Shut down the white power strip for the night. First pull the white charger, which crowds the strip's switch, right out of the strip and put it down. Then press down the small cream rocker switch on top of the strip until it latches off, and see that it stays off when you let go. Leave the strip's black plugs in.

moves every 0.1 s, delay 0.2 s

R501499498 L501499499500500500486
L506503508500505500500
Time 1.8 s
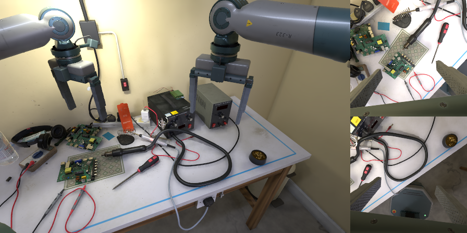C537 R528584360500600500591500458128e589524300 L425589373500600500591500459128e362539319

L515510522500512500474
L523516535500519500500
L528520543501523500486
L529521546501524500500e537485533
L529522546501525500486e539487533
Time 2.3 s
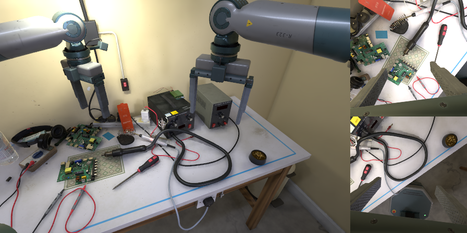C537 R528584360500600500591500458128e589524300 L431594383500600499583500444087e369535326

L529521546501525500500
L529522546501525500486
L529522546501525499500
L529522546502525499486
L528521545502525499500e546506530
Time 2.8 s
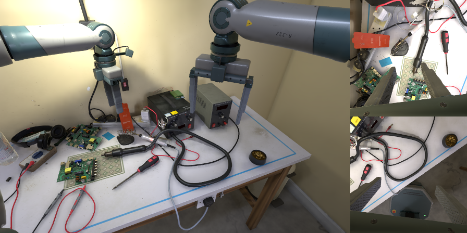C537 R528584360500600500591500458128e588523300 L443603402499600498558499419059e386531339

L526519542502525500500
L524517541502525500500
L522516540502524500500
L520515541501524500500
L518514540501525500500
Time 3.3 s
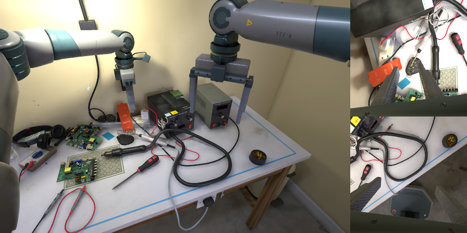C537 R528584360500600500591500458128e588523300 L454612421500600499523499403045e404535350

L517513539501525500500e554518521
L516512538502525500500
L513509530502520500500
hold
hold
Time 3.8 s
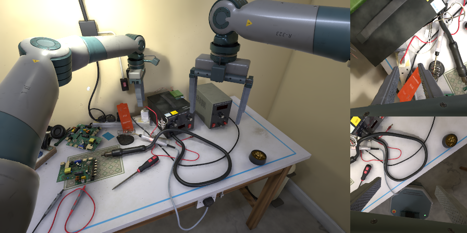C537 R528584360500600500591500458128e588523300 L460618435500600499493499400045e424542358

hold
L500498499
hold
hold
L499514499500500500495
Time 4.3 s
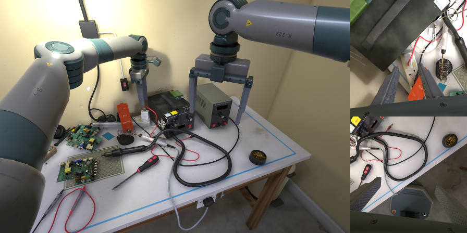C537 R528584360500600500591500458128e588523300 L460618438500600500488500401045e426543359

L498529500
L498541499
L499543499
L500537498
L500530498e509517503
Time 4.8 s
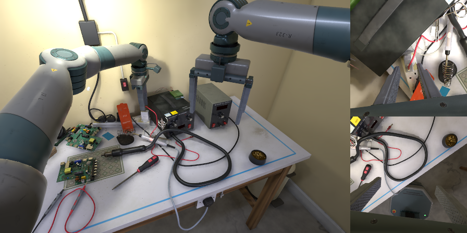C537 R528584360500600500591500458128e588523300 L460631438500600500488500401040e427549360

L500520498e508512502
L500513498
L501506498
hold
hold
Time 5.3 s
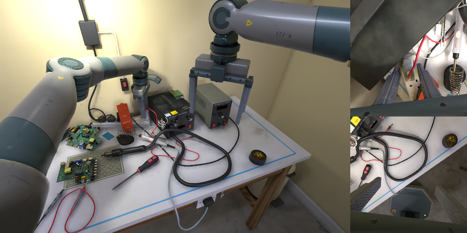C537 R528584360500600500591500458128e588523300 L460639438500600500488500401040e427554360

L501499498500500500461
hold
hold
hold
hold
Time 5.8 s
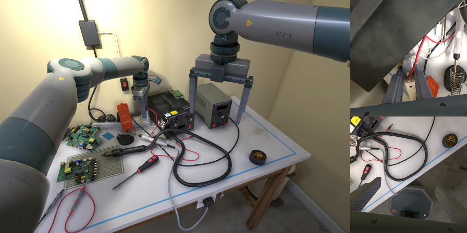C537 R528584360500600500591500458128e588523300 L460639438500600500488500401021e427554360

hold
hold
hold
L500497497
hold
hold
L501497497
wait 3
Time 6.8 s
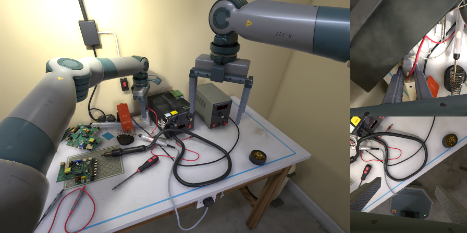C537 R528584360500600500591500458128e588523300 L460639438500600500488500401021e427554360

L501496498500500502500
L502496498500500504500
L502495498500500505500
L502496498500500504500
L500496498500500501500
L499496498500500498500
L497496498500500494500
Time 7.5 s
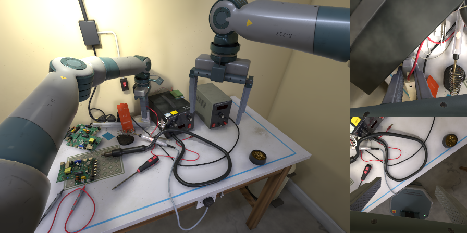C537 R528584360500600500591500458128e588523299 L461639437497600500488499401021e429553360

L496497498501500491500
L496498498501500490500
L497498498501500492500
L499497498500500497500
L501498498500500501500
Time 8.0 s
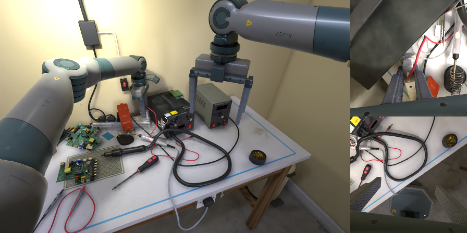C537 R528584360500600500591500458128e588523300 L459638438506600500488501401021e423554359

L503498498500500506500
L504498498500500509500
L504497498500500510500
L503496498500500509500
L502496498500500504500
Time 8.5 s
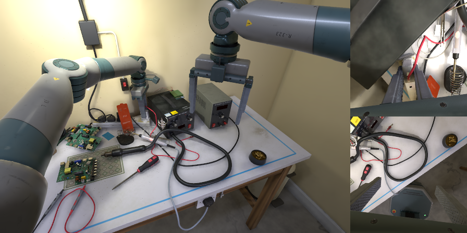C537 R528584360500600500591500458128e588523300 L460639437499600500488500401021e427554360

L500496498500500499500
L498496498501500494500
L496496498501500490500
L496497498501500489500
L497497498500500491500
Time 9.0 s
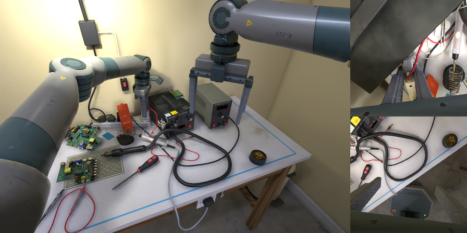C537 R528584360500600500591500458128e588523300 L460638437501600500488500401021e426554360

L499498498500500497500
L501498498500500502500
L503498498500500507500
L504497498500500510500
L504496498500500510500e528498505
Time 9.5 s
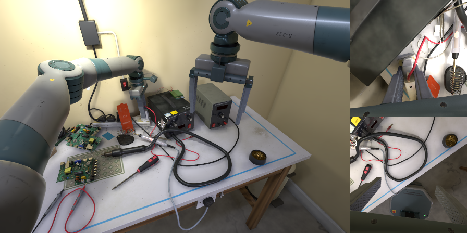C537 R528584360500600500591500458128e588523300 L459638437506600500488501401021e424554359

L503496498500500508500e524499504
L501496498500500504500e514500501
L500497498500500499500e505502500
L498497498501500494500
L497497498501500490500
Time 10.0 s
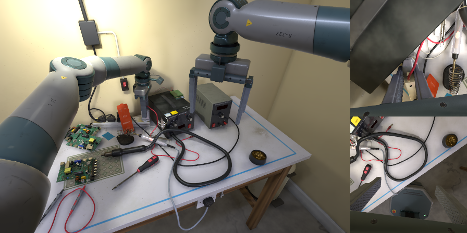C537 R528584360500600500591500458128e588523300 L460638437496600500488499401021e429553360

L496497498501500490500
L497497498500500492500
L499498498500500497500
L501498498500500501500
L503498498500500506500
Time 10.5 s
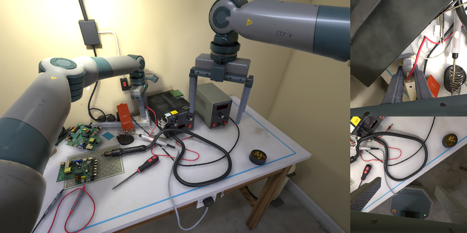C537 R528583360500600500591500458128e588523300 L459637438507600500487501401021e423553359

L504497498500500510500
L504496498500500511500
L503496498500500509500
L501496498500500504500
L500496498500500498500
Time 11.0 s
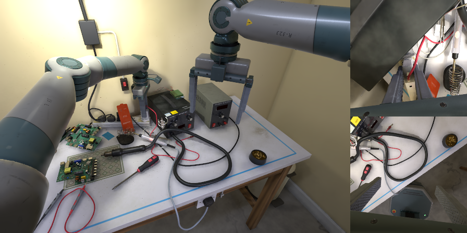C537 R528584360500600500591500458128e588523300 L460638437497600500487499401021e429553360

L498497498501500494500
L497497498501500490500
L497498498501500490500
R500499499 L497498498500500492500
L500500498500500499500
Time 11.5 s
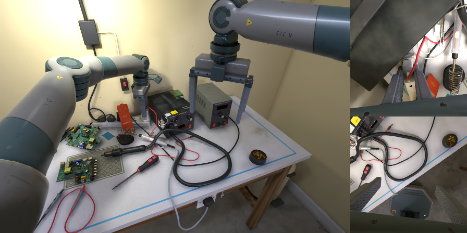C537 R528583360500600500591500458128e588523300 L460637438504600500488501401021e424553359

L502501498500500506500
R501499498 L503501498500500507500
hold
hold
hold
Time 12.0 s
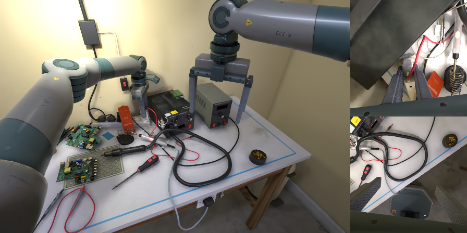C537 R528584360500600500591500458128e588523300 L460638437501600500487500401021e426554360

L501497498500500503500
L502495498500500505500
L502495498500500506500
L502494498500500505500
L501495498500500502500
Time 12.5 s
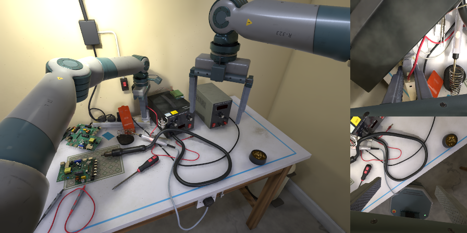C537 R528583360500600500591500458128e588523299 L460638437498600500487500401021e428553360

L499495498500500498500
L497496498501500494500
L496497498501500490500e484504498
L496498498501500490500e485504498
L497498498500500491500e490505498
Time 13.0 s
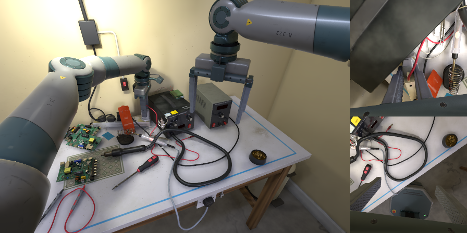C537 R528583360500600500591500458128e588523300 L460637438499600500487500401021e426553360

L499498498500500497500
L501498498500500502500
L503498498500500507500
L504497498500500510500
L504496498500500510500
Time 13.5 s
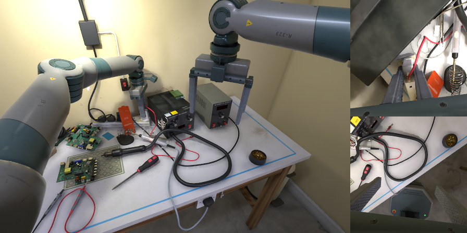C537 R528584360500600500591500458128e588523300 L460638437504600500487500401021e424554359

L503496498500500508500
L502496498500500503500
L500497498501500499500
L498497498501500494500
L496497498501500490500
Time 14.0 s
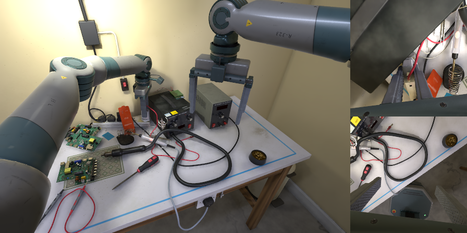C537 R528584360500600500591500458128e588523300 L460638437496600500487499401021e429553360

L496497498500500489500
R500499499 L497497498500500491500
L499498498500500497500
L501498498500500502500
L503498498500500507500
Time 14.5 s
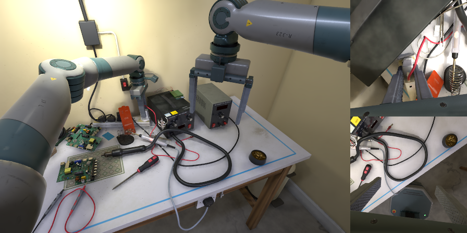C537 R528584360500600500591500458128e588523300 L459637438508600500487501401021e422554359

R501499498 L504497498500500510500
L504496498500500511500
L503496498501500509500
L501496498501500504500
L500497498501500498500e502500501
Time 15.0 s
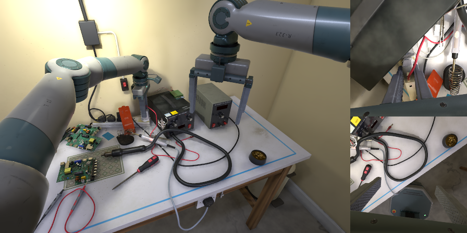C537 R528584360500600500591500458128e588523300 L460638437497600500487499401021e429554360

L498496498500500493500
R500499498 L497497498500500490500
L497497499501500489500
L497497499501499491500
L499497498501500497500
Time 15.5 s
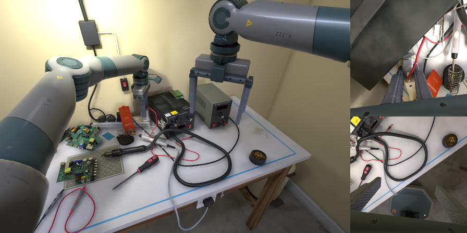C537 R528584360500600500591500458128e588523300 L460637437504600500487500401021e424553360

L501497498500500502500
L503498498500500508500
L504497498500500511500
L504497498500500511500
L504496498500500509500
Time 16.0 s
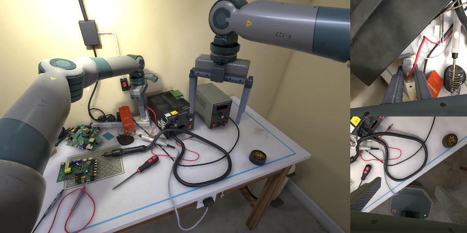C537 R528584360500600500591500458128e588523300 L460637438503600500487500401021e426553360

L502496498500500504500
L500496498501500498500
L497496498501500493500
L496497498501500489500
L496497498500500488500
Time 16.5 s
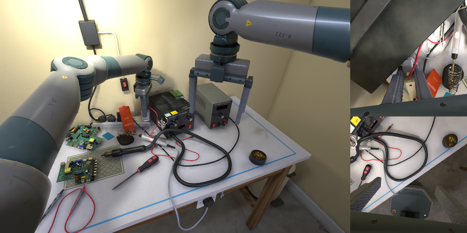C537 R528584360500600500591500458128e588523300 L460637437498600500487500401021e427553360

L497498498500500491500
L500500498500500499500
L502502498500500507500
L503501498500499509500
hold
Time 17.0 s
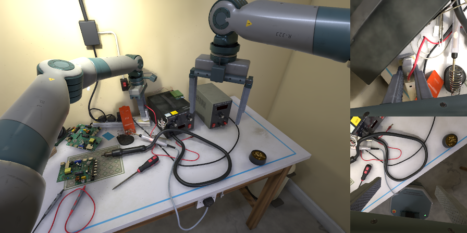C537 R528584360500600500591500458128e588523300 L460638437505600500487500401021e424554359

hold
hold
hold
hold
L501497498500500504500
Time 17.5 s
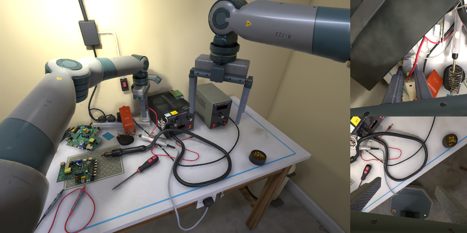C537 R528584360500600500591500458128e588524300 L460638438500600500488500401021e426554360

L502496498500500507500e521499503
L503495498500500508500e525497504
L502494498500500507500
L501494498501500502500
L499495498501500497500
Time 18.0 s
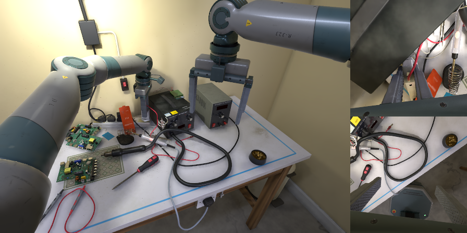C537 R528584360500600500591500458128e588523300 L460637437493600499488498401021e431553360

L497496498501500491500
L496496498501500487500
L496497498500500486500
L497497498500500489500
L499497498500500496500
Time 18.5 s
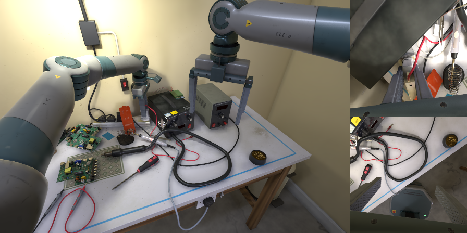C537 R528584360500600500591500458128e588523300 L460637437505600500488501401021e424553359

L501497498500499503500
L504497498500500511500
L505496498500500515500
L505496498500500515500
L504496499500500512500
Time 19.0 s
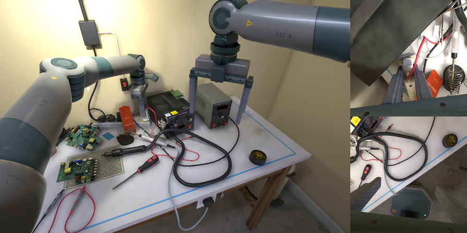C537 R528584360500600500591500458128e588523300 L460637437500600499487499401021e427553360

L502496498500500504500
L499496498501500497500
L497496498501500489500
L495496498501500485500
L495497498500499484500
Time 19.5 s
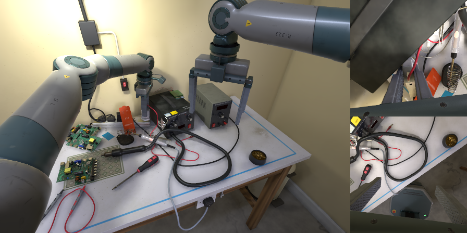C537 R528584360500600500591500458128e588523300 L460636437495600500487499401021e429552360

L496497498500500488500
L499497498500500495500
L502496498500500503500
L504496498500500511500e529495506
L506495498500500516500
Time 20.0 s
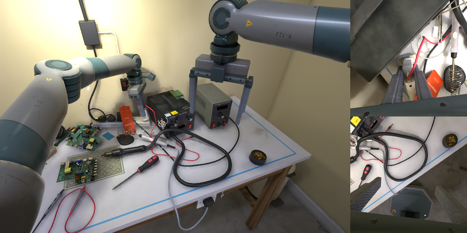C537 R528584360500600500591500458128e588523300 L459636437508600499488500401021e422554359

L506496498500500516500
L505495498501500513500
L502496498501500505500
L499496498501500497500
L496496498500500489500
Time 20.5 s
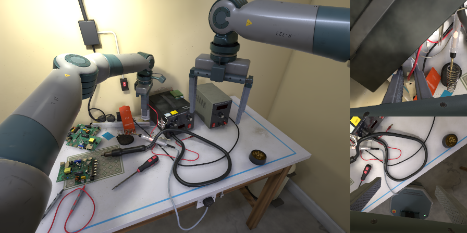C537 R528584360500600500591500458128e588523300 L461635437491600500488499401021e432551361

L495496498500500484500
L495497498500500484500
L496497498501500487500
L499497498501500495500
L502496498500500503500
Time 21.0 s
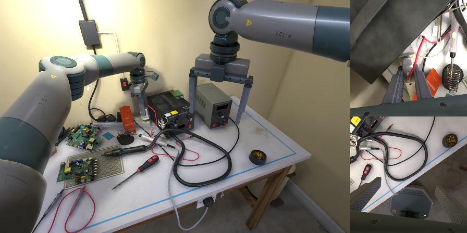C537 R528584360500600500591500458128e588523300 L459635438509600500488501401021e422553359

L504495498500500508500
L504494498500500509500
L502495498500500507500
L501496498
hold
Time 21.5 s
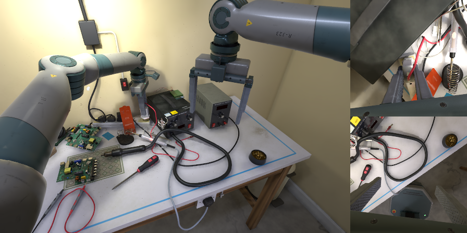C537 R528584360500600500591500458128e588523300 L460633438502600500487500401021e425551360

hold
hold
L501498492500495494500
L502498486500490488500
L501497481500486482500e453501488
L502497480500485480500e450503485
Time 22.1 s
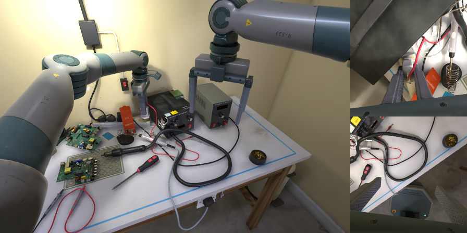C537 R528584360500600500591500458128e588523300 L460633437503600500490500401021e421551359

L503497480500485480500e452505484
L506498481501485480500e453507482
L507501483502485480500
L509502485503486480500
L510504486504486480500
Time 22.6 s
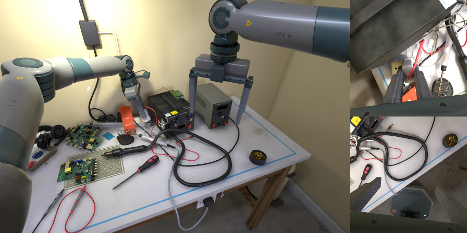C537 R528584360500600500591500458128e588524300 L461634430528596504511501401021e400552352

L510505487505485480500
L509506488505485480500
L509506490506485480500
L507508491507485481500
L506510492508485482500
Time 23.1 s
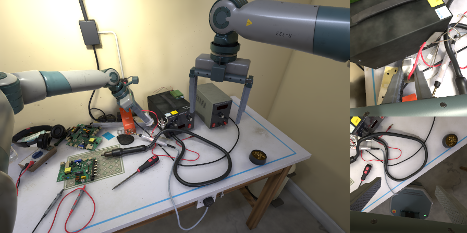C537 R528584360500600500591500458128e588523300 L465636425551584518532501405021e384558342

L505511494509485482500
L504512494509486483500
L503512495507489486500
L501509496505492490500
L501505498503495494500
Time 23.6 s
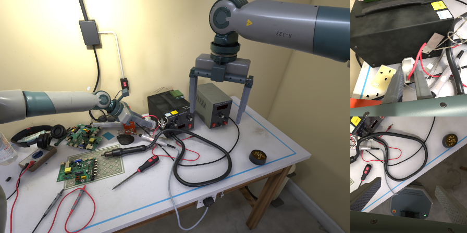C537 R528584360500600500591500458128e589524300 L467642423565565540552500415021e374565334

L501502498
hold
L501499498
hold
hold
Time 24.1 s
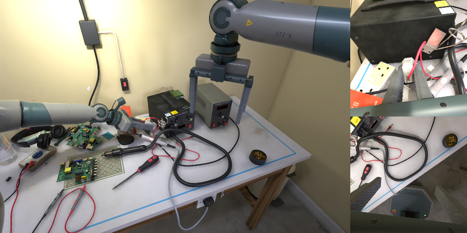C537 R528584360500600500591500458128e588524300 L468644422566560545556500417021e373567333

hold
hold
L501498498500500500521
hold
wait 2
L495493495500502503500
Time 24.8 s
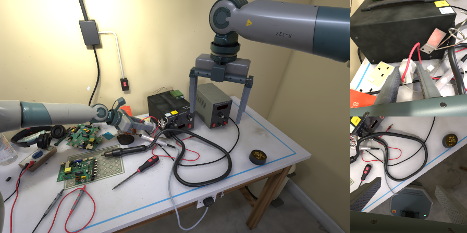C537 R528584360500600500591500458128e588524300 L468644422566560545556499417042e373567333

L485483488499504507500e492482494
L477473482497505511500e487476489
L473467480496506514500e485476487
L474466481495507516500e490480489
L477465486495508518500e497479496
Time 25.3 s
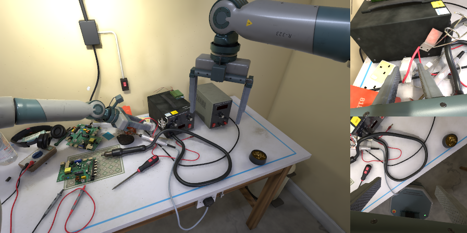C537 R528584360500600500591500458128e588524300 L463639419563566541553502415042e369560330

L481463492494509519500e506480506
L486463498494509521500e516477515
L490466505493509522492
L494472513493509522500
L496480522493510522487
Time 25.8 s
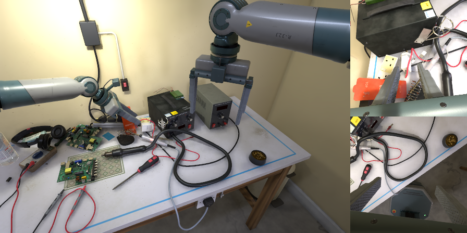C537 R528584360500600500591500458128e589524300 L454625415548582529541508409042e370552331

L499488530493510522500
L501496536494510522489
L503502540494510522500
L503509540494510522491
L503515539494510522500
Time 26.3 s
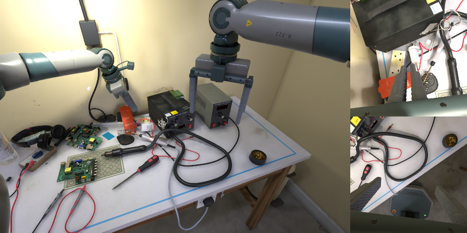C537 R528584360500600500591500458128e588524300 L452619426524596516526509404009e392544347

L503523533495508518500
L503531524497505512500e565519523
L502537515e542525514
L501540507e526524509
L501533503e515523505
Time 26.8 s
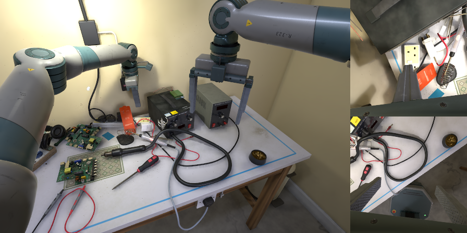C537 R528584360500600500591500458128e588523300 L453628440502600506513506401000e419548358

L501521500501500501500
hold
hold
hold
hold
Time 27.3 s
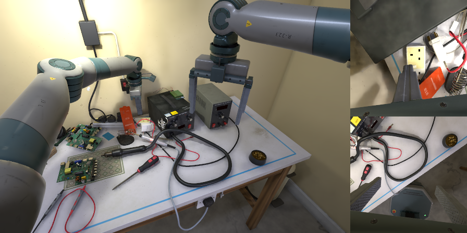C537 R528584360500600500591500458128e588524300 L453639442500600507512506401000e422554359

hold
hold
L500506499
L499514499
L499517499
L500515499
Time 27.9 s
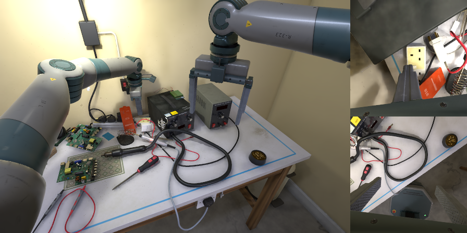C537 R528584360500600500591500458128e588524300 L453641442500600507512507401000e423555359

L501510499501500500500
L501507498
hold
L500504497
hold
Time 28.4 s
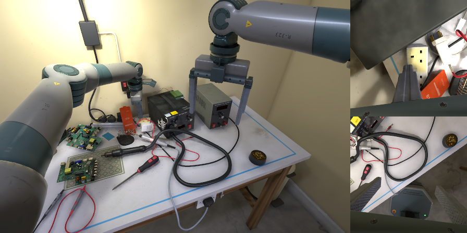C537 R528584360500600500591500458128e588524300 L453645443500600508512508401000e423558360

hold
hold
hold
hold
hold
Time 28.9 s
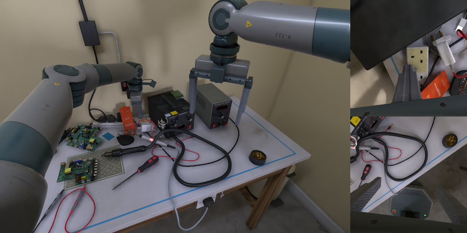C537 R528584360500600500591500458128e588524300 L453645443500600508512508401000e423558360

hold
L500494497
L500485496
L501469493
L501455489500500500540e490474496
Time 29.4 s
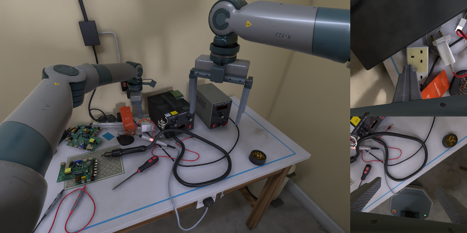C537 R528584360500600500591500458128e588524300 L453644443500600507512507401000e423557359

L501448481500500500540e482468493
L501448472500500500540e475466490
L501455465500500500540e469470487
L501464461499500500540e469475485
L501475463499500500540
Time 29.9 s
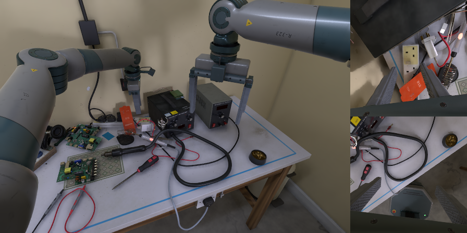C537 R528584360500600500591500458128e588524300 L453624434500600508512508401094e412544356

L501485470499500500533
L501492480
hold
hold
hold
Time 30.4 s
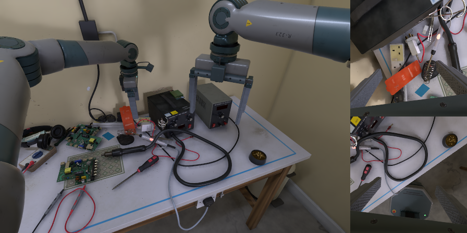C537 R528584360500600500591500458128e588524300 L453619425500600508512508401128e403539351

hold
hold
hold
hold
hold
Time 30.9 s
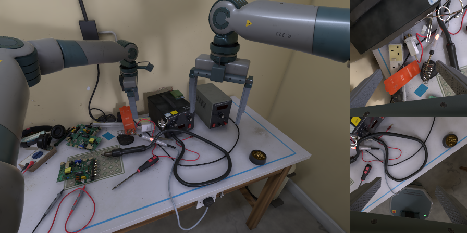C537 R528584360500600500591500458128e588524300 L453619425500600507512507401128e403539351

hold
hold
hold
hold
hold
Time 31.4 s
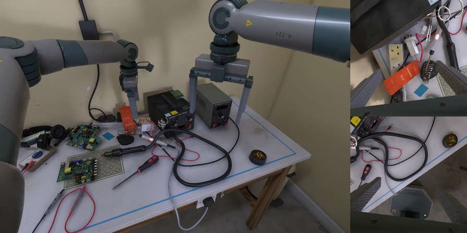C537 R528584360500600500591500458128e588524300 L453619425500600507512507401128e403539351

done
